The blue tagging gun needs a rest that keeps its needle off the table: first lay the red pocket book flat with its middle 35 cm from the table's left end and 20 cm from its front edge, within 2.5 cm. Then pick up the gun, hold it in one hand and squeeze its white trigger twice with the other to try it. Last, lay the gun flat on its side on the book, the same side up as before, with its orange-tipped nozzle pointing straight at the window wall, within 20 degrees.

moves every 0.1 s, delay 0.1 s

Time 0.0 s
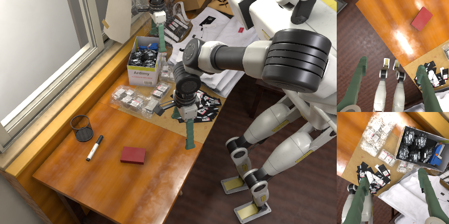C550 R490705527500600500469500595124e531601583 L514708404500600500469500595124e560590358

hold
R499501499498500502500 L505499499e501501494
R497501497496499504500 L513498496e503503485
R495502495493499507500 L524496493e508502477
R492503493490499510500 L535494490e511503470
R491503491488498512500 L540493489e513504466
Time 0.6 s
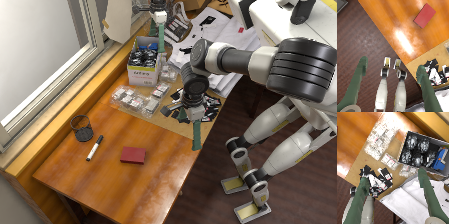C550 R488706526492599493468505595124e533604587 L521707402500600500469500595124e562591353

R490503490487498513500 L542493489e513507466
R490505490487499514500 L539494489e513506471
R489505490486499514500 L533494490e510508475
R489505488486499514500 L526496492e507508481
R490506486487499513500 L518498495
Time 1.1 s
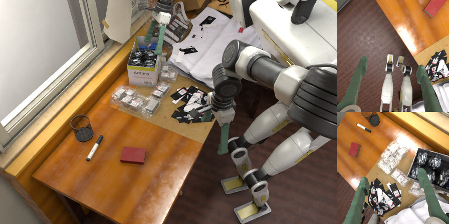C550 R483708521470590469462519591124e544628605 L541703396499600500469500595124e569594336

R490508483487500513500 L510499497
R489509481487501514476
R490511477487502514500
R490513474487503514500
R491516470488505512500
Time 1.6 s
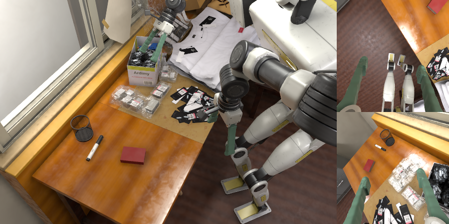C550 R477713510449570450457530585113e555663611 L545703395500600500469500595124e571595333

R492519467490506510500e511560484
R493521464492507509500e507563477
R494523461494508506500
R496524460497509504500e496562461
R497524458499510501500e492562452
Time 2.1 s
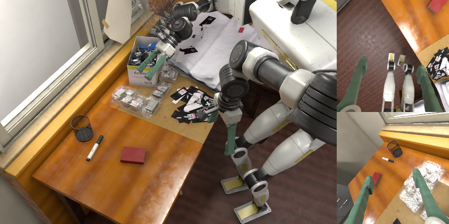C550 R473724492433553449463536586100e560695601 L545703395500600500469500595124e570595333

R498526456501510499500e488554448
R498526456503510497500e483545446
R499525459504510495500e482537445
R499524459505510493500e481531442
R500526457507510491500e473522439
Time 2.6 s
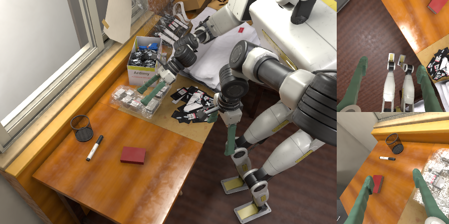C550 R472737469427559464481533592100e552722573 L545703395500600500469500595124e570595333

R499527455509510490500e470516434
R498525456509509489500e476515428
R498524456509508487500e488515423
R497522458510507486500e494510421
R497520459510506485500
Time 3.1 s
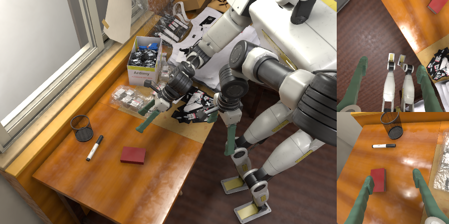C550 R471750446437577486503520598100e540731537 L544703395500600500469500595124e570595333

R494517461509504485500
R493515465507503485500
R493512471506502486500
R495509477504501489500
R496506484503500492500
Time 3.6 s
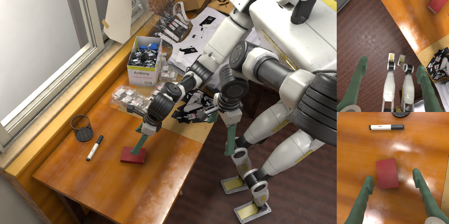C550 R468759427460592502512503599100e538728500 L544703395500600500469500595124e570595333

R497504491502500495500
R498501496
hold
hold
hold
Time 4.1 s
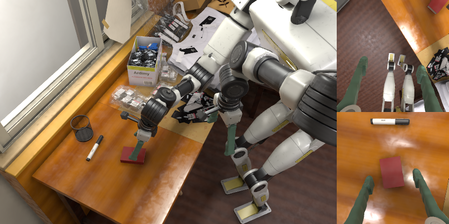C550 R467760423466594505512500599100e536724491 L545703395500600500469500595124e570595333

R498509499500500500490
R495518499
R494523499
R493524498
R494521498
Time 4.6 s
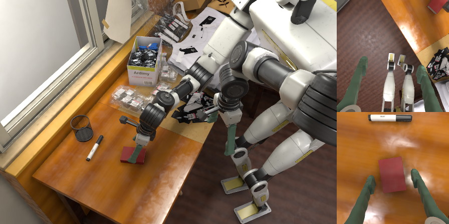C550 R465768423466594505512499599090e536724491 L545703395500600500469500595124e570595333

R495516499
R496512500
R496510501
R498506500
hold
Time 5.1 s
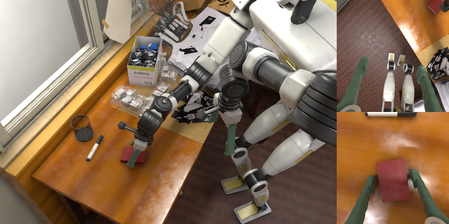C550 R462775423466594505512499599090e535724492 L545703395500600500469500595124e570595333

hold
R500500500499500500468
hold
hold
hold
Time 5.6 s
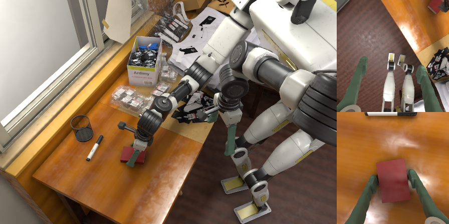C550 R463775423466594504512500599074e535724492 L545703395500600500469500595124e570595333

hold
hold
hold
hold
R500496500 L500497500e497506496
R499488499e501490499 L500489500e491515490
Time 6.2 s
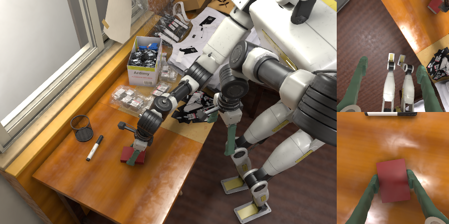C550 R463775423466594504512500599068e535724492 L545703395500600500469500595124e570595333

R498479499500500501500e502481499 L500481500500500501500e488518488
R498474499e502475498 L499476500e488515490
R500475500e503475498 L500477500e489512494
R501480500e504476497 L500481500e492505498
R502491501e505481498 L501489500e496499501
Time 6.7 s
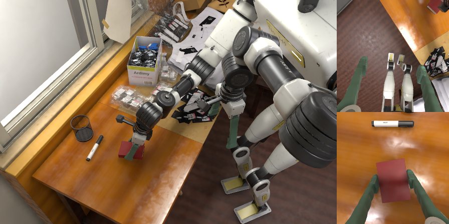C550 R462763422465594504512501599068e536715491 L544692395499600500469500595124e566602328

R502500501501500499500e504492498 L500498500500500499500
R502503501e502500499 L500502500
hold
hold
hold
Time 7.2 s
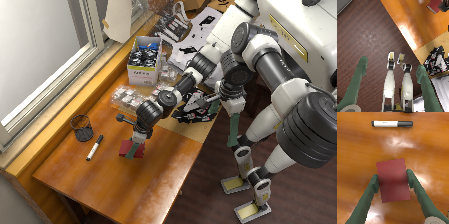C550 R462763422466594504512500599068e537710490 L544691395500600500469500595124e565602328

hold
hold
R500500500
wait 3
R506500504500503500500
R513502509500506500500
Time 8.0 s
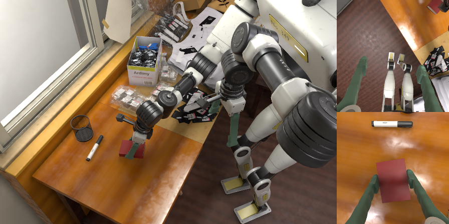C550 R463763422466594504512500599068e537710490 L544691395500600500469500595124e565602328

R521504515500511500500
R527505518500514500500
R531505520500515500500
R530507520500515500500
R524511516500513500500
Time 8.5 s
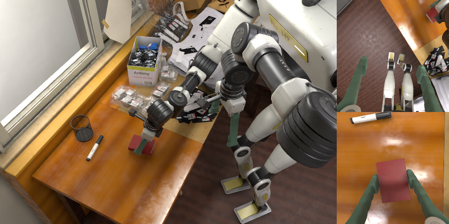C550 R474765430467594510532501595068e540715499 L544691395500600500469500595124e565602328

R517515511500510500500
R509518506
R503518502
R500514500500500499500
R500509500500500500522
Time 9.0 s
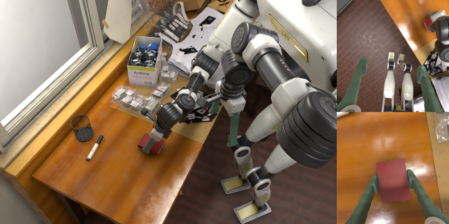C550 R482773435469594515545501589068e543718503 L544691395500600500469500595124e565602328

R500504500
R500502500500500500500
hold
hold
hold
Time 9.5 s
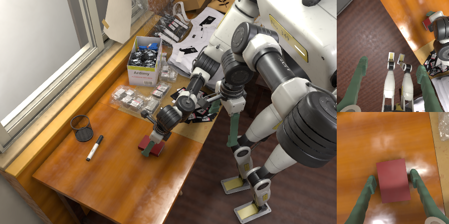C550 R482776435469594515545500589090e544718503 L544690395500600500469500595124e565602328

hold
hold
R500489500
R499478501
R495469507501497504500
R490467515503494507500
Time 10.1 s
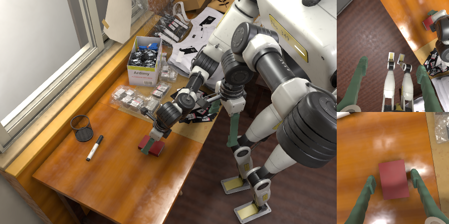C550 R482769436468594515545501590090e542717503 L544690395500600500469500595124e565602328

R483472523504491510500
R480479528505490513500
R479482532505489514500
R480482534505488514500
R480480537505488514500
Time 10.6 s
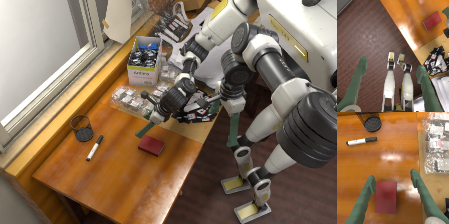C550 R472756449446583514527501596090e532713522 L544691395500600500469500595124e565602327

R481479541505488513460
R482477544504488513460
R483477547503489512460
R485477549502490510460
R488478549502490509465
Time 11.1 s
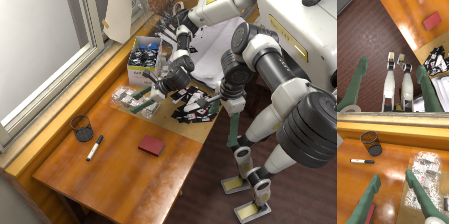C550 R463744473425566506506498600058e522697553 L544690395500600500469500595124e565602327

R491479549501491507500
R492479550501492505500
R496482551500494503500
R498483552500495502500
R499485552499496500500e533462547
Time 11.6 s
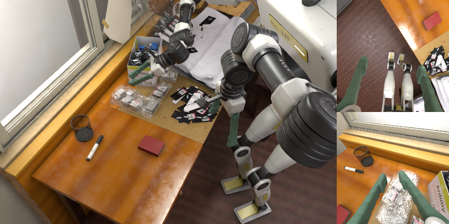C550 R459733499419558495492497600030e528674584 L544691395500600500469500595124e565602327

R500486553499497499500e531455542
R502488553499498496500
R505491554499499494500
R507493555499501492500
R509497555499502490500
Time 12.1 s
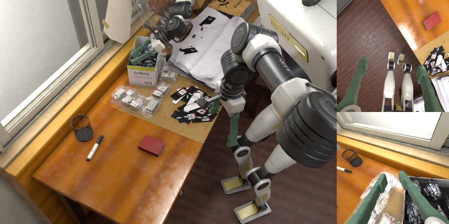C550 R460727528422562491487499599030e545652605 L544690395500600500469500595124e565602328

R509499555499504488500
R510502555500505486500
R512505554500506485500
R513507552500507483500
R514509548501508482500
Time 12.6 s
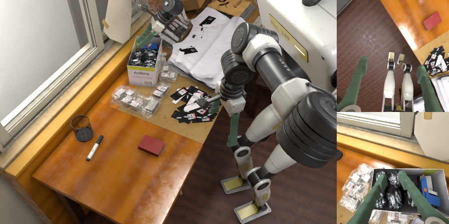C550 R466728557438579495496503600030e558634613 L544691395500600500469500595124e565602328

R513511543501509483500
R511511536501508485500
R509510529501506487500
R507507520501504490500
R505504513501503494500
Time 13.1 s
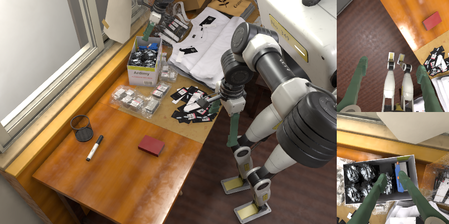C550 R473732577462592502510501600030e559632613 L544690395500600500469500595124e565602328

R502502506501502497500
hold
R500500500
hold
R499501501
R496508501500500498500
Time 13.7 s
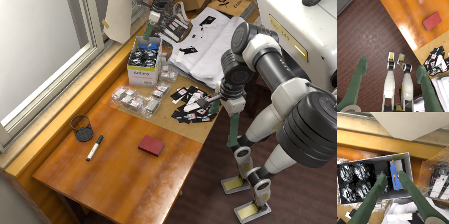C550 R474733579466594504512500599030e558633613 L544690395500600500469500595124e565602328

R492516501499500496500
R490523501499500494500
R490525502500500494500
R492524501
R495521501500501499500
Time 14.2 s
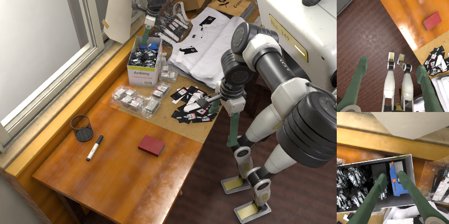C550 R470742580473596503512500599030e551640610 L544691395500600500469500595124e565602328

R498517501
R499515500 L501500500
R499512500
R500510500
R500505500
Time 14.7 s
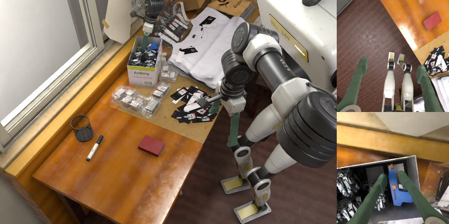C550 R468751580474597503513500599030e548645608 L545690395500600500469500595124e565602328

hold
R500500500
R500500500500500500478
hold
hold
hold
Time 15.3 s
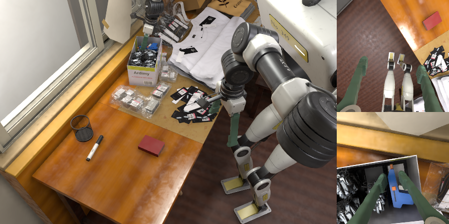C550 R468752580474597503513500599029e548646608 L545691395500600500469500595124e565602328

hold
hold
hold
hold
R500489500 L499502504502498498500e500500500
R500477500 L497505508505496496500e501501499
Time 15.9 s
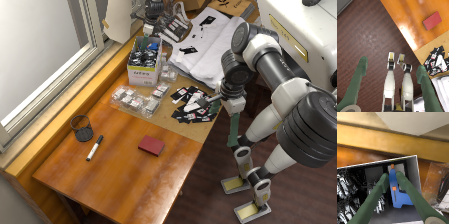C550 R468752580474596503513500599018e548646608 L545691395500600500469500595124e565602328

R499464500500500503500 L496507514508494493500e501502496
R500456499500499506500 L495509517510492491500e500505497
R502452492499498510500 L494510520512491490500e500507497
R505455483495498512500 L493511521513491489500e499510496
R512469467490496510500e531475510 L492512520513491489500e498512497
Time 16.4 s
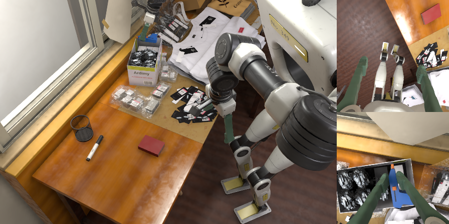C550 R468733579465594503511501599018e555636612 L542695403513598515457492590124e564604327

R517482454485493507500 L491513520512491489460
R518489447482492506500 L489513520512491489460
R519491446482492505500 L489514519512491489460
R519491445482492504500 L488514518512491489500
R520492445482492504500 L488514517512491489460
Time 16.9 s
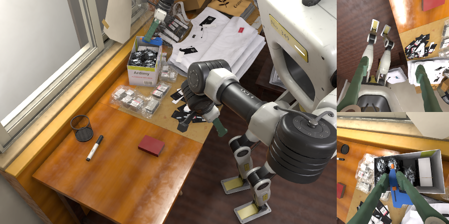C550 R476723556453585476500527596018e568625615 L537701414528587539440484579114e561615326

R519493445482493504500 L488515517512491489461
R518494445482494504500 L487516517512491489500
R518495445483494504500e496510500 L486517516513491489500
R518496445483494504500 L486517514513491489500
R517496444483494504500 L486518512513491490500
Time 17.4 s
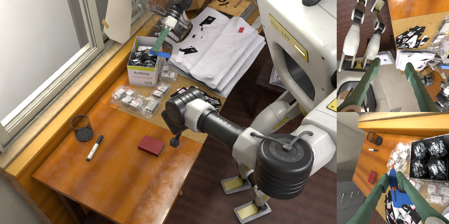C550 R487719527452569446486554583018e569625615 L531710423537569562425483564062e558634326

R518497445483495504500 L485519511513492490500
R518499445483496504500 L485520510514492490500
R517500445483497503500 L485520510514492490500e501535508
R516501446483497503500 L486521508514492491500e502533509
R516501446483498503500 L486522506515492492500e503534510
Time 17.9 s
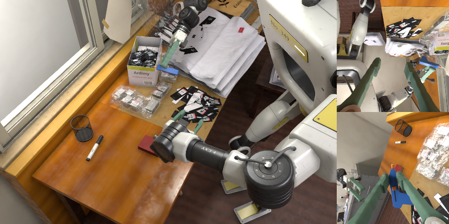C550 R496718497453546424475575561018e558638613 L523720429538543582413485548062e557653330

R516502446483499503500 L487523505516493492500e503536513
R516504446483500503500 L488523503516494492500e503538517
R515505447482501503500 L488521501516494494500e504539520
R514506448482502503500 L490520501515495495500e506538522
R513507454484503503500e489562459 L495517508512496496500
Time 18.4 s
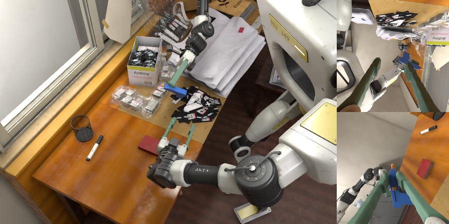C550 R504719468453517413470589534018e543667600 L516731431532513594407487534062e558672339

R510506462487503502500 L500512515509497497500
R507504473491503502500 L502505517505498498500
R505504482494502501500 L504502515
R503502491 L502499509
R501501497499500500500
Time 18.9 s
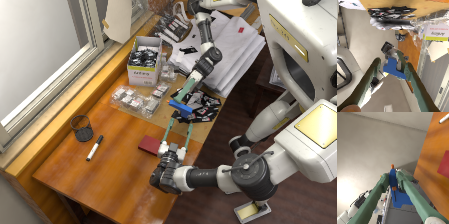C550 R508722450449496414467593516018e541692583 L515737437528498596405488528062e560683347

hold
hold
L502500507
L504500513
L505500517501500500500
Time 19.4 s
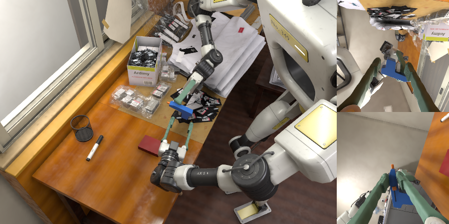C550 R509722449449496414467593515018e542693582 L516737439528498596405488528062e560683348

L505500517
L505499515
L503499511500499500500
L502500505
hold
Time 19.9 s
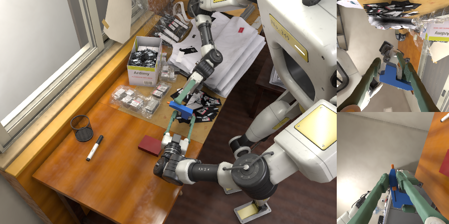C550 R509722449449496414467593515018e542693582 L518736447528497596405487528062e561686349

hold
L500500500500500500465
hold
hold
hold
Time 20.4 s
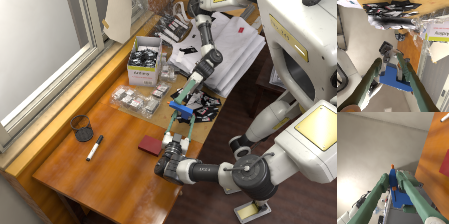C550 R509722449449496414467593515018e542693582 L518737447528497596405488527051e561686349

hold
L500500500
hold
hold
L500500500500500500522
hold
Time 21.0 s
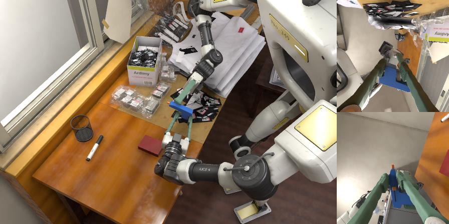C550 R509722449449495414467593515018e542693582 L518737447528497596404488527035e561686349

hold
hold
hold
hold
L500500500500500500470
hold
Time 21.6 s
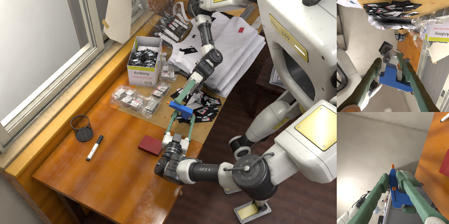C550 R509722449449496414467593515018e542693582 L518737447528497596404488527057e561686349

hold
hold
R499499501500500500500
R500500500
hold
hold
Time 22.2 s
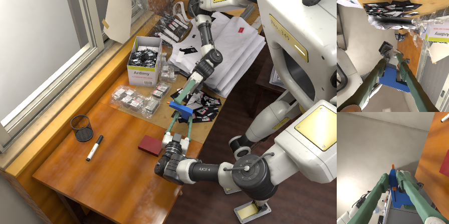C550 R509722449449495414467593515018e541693582 L518737447528497596404489527035e561686349

L500500500500500501527
hold
hold
hold
hold
hold
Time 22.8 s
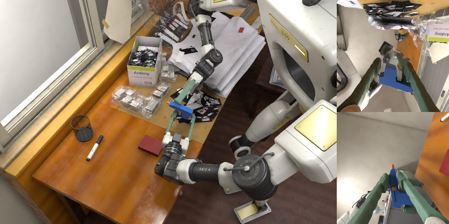C550 R509722449449496414467593515018e542693582 L518737447528498596404488527062e561686349

R500500502 L499500498
R502501509501501499500 L497500491
R503503515503503499500 L496500482
R500509510507507498500 L496502472
R495515502511510496500 L499503465501500500540
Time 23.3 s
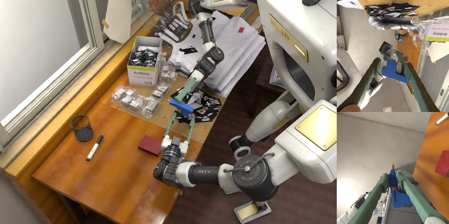C550 R509724453446499416469593519018e543692584 L517737442527498596404488527062e561685347

R492519496514512495500 L510507463501500500540
R491519494514512494500e499519480 L523511466500500500540
R491520494514512494500 L532512471500500500540
R490519494515511493500 L535512473500501500540
R488520493515511492500 L536513473500501500537
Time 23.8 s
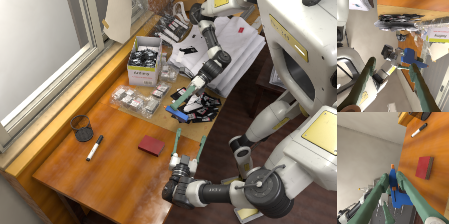C550 R505734451431524432485587547018e544700577 L527742425527497596404488527094e567684336

R486519492515510492500 L534513473
R484519491515510491500 L535513473
R483518490515509490500e492518457 L534512474
R483518489515508489500e487513456 L530511477
R481518488515506488500e485508457 L525510481
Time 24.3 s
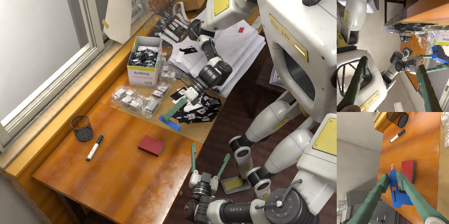C550 R497744446428552454507572569018e542711558 L545748410527497596404488527124e578683322

R480517487514505487500e488505462 L518507486
R480514487514504487500e498508466 L512504490
R481512489514503487500e511515464 L506501495
R482512491514503487500e517518459
R483512492513503486500e512512454 L500500500
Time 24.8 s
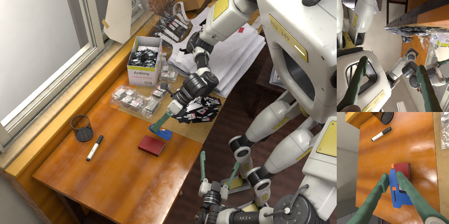C550 R486752440440577477528547584018e540716537 L553751405528497596405488527124e583682318

R483510493513502486500e502503453
R485510494513502486500
R485508494512502486500
R487507496512502487500
R490507497511501488500
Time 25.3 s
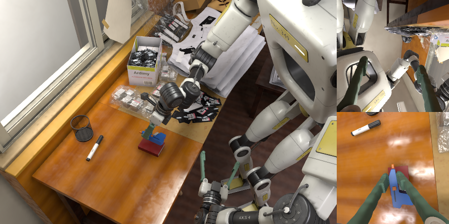C550 R478758436462593499540517590018e541718513 L552751405528497596405488527124e583682318

R492511498508501491500
R495517499505501493500
R498521500
R499519500
R501515500
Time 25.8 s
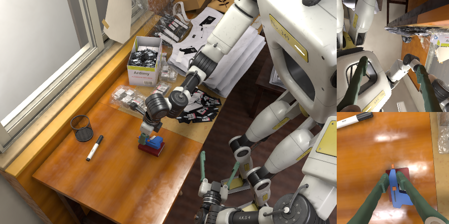C550 R475766436475596511542501591018e540714499 L552751405528497596405488527124e583682318

R500509500500500500522
hold
R500502500
hold
hold
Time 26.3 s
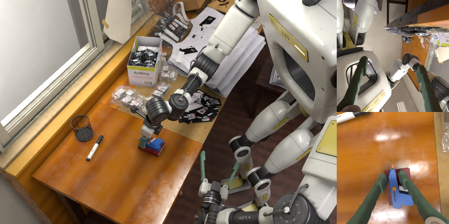C550 R475769435475596511542501591037e542715498 L552751405528497596405488527124e583682318

hold
hold
hold
R500489500
R500477500500499501540
R501466498500497503540
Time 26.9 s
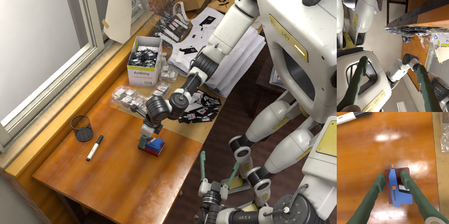C550 R475766435475596510542501591041e541715498 L552751405528497596405488527124e583682318

R504460496501495505540
R505459494502493507540
R506463493502492508540
R505472494502493506540
R503482497501496504540
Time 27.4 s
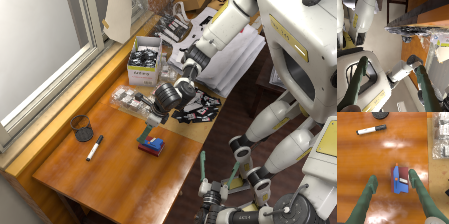C550 R477747433462592509531504595088e532710504 L552751405528497596405488527124e583682318

R502491498501498502529
hold
hold
hold
hold
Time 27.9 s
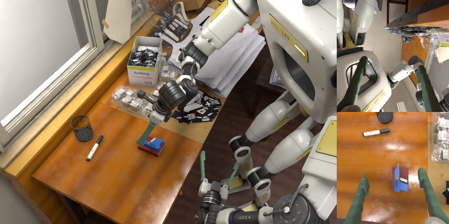C550 R478743432459591509528503596124e529708506 L552751405528497596405488527124e583682318

hold
hold
hold
hold
hold
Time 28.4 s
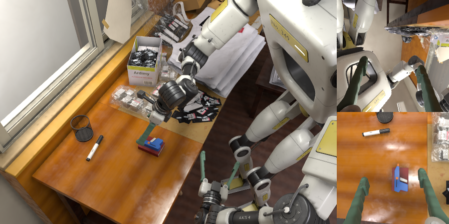C550 R478743432460591509528503596124e529708506 L552751405528497596405488527124e583682318

done
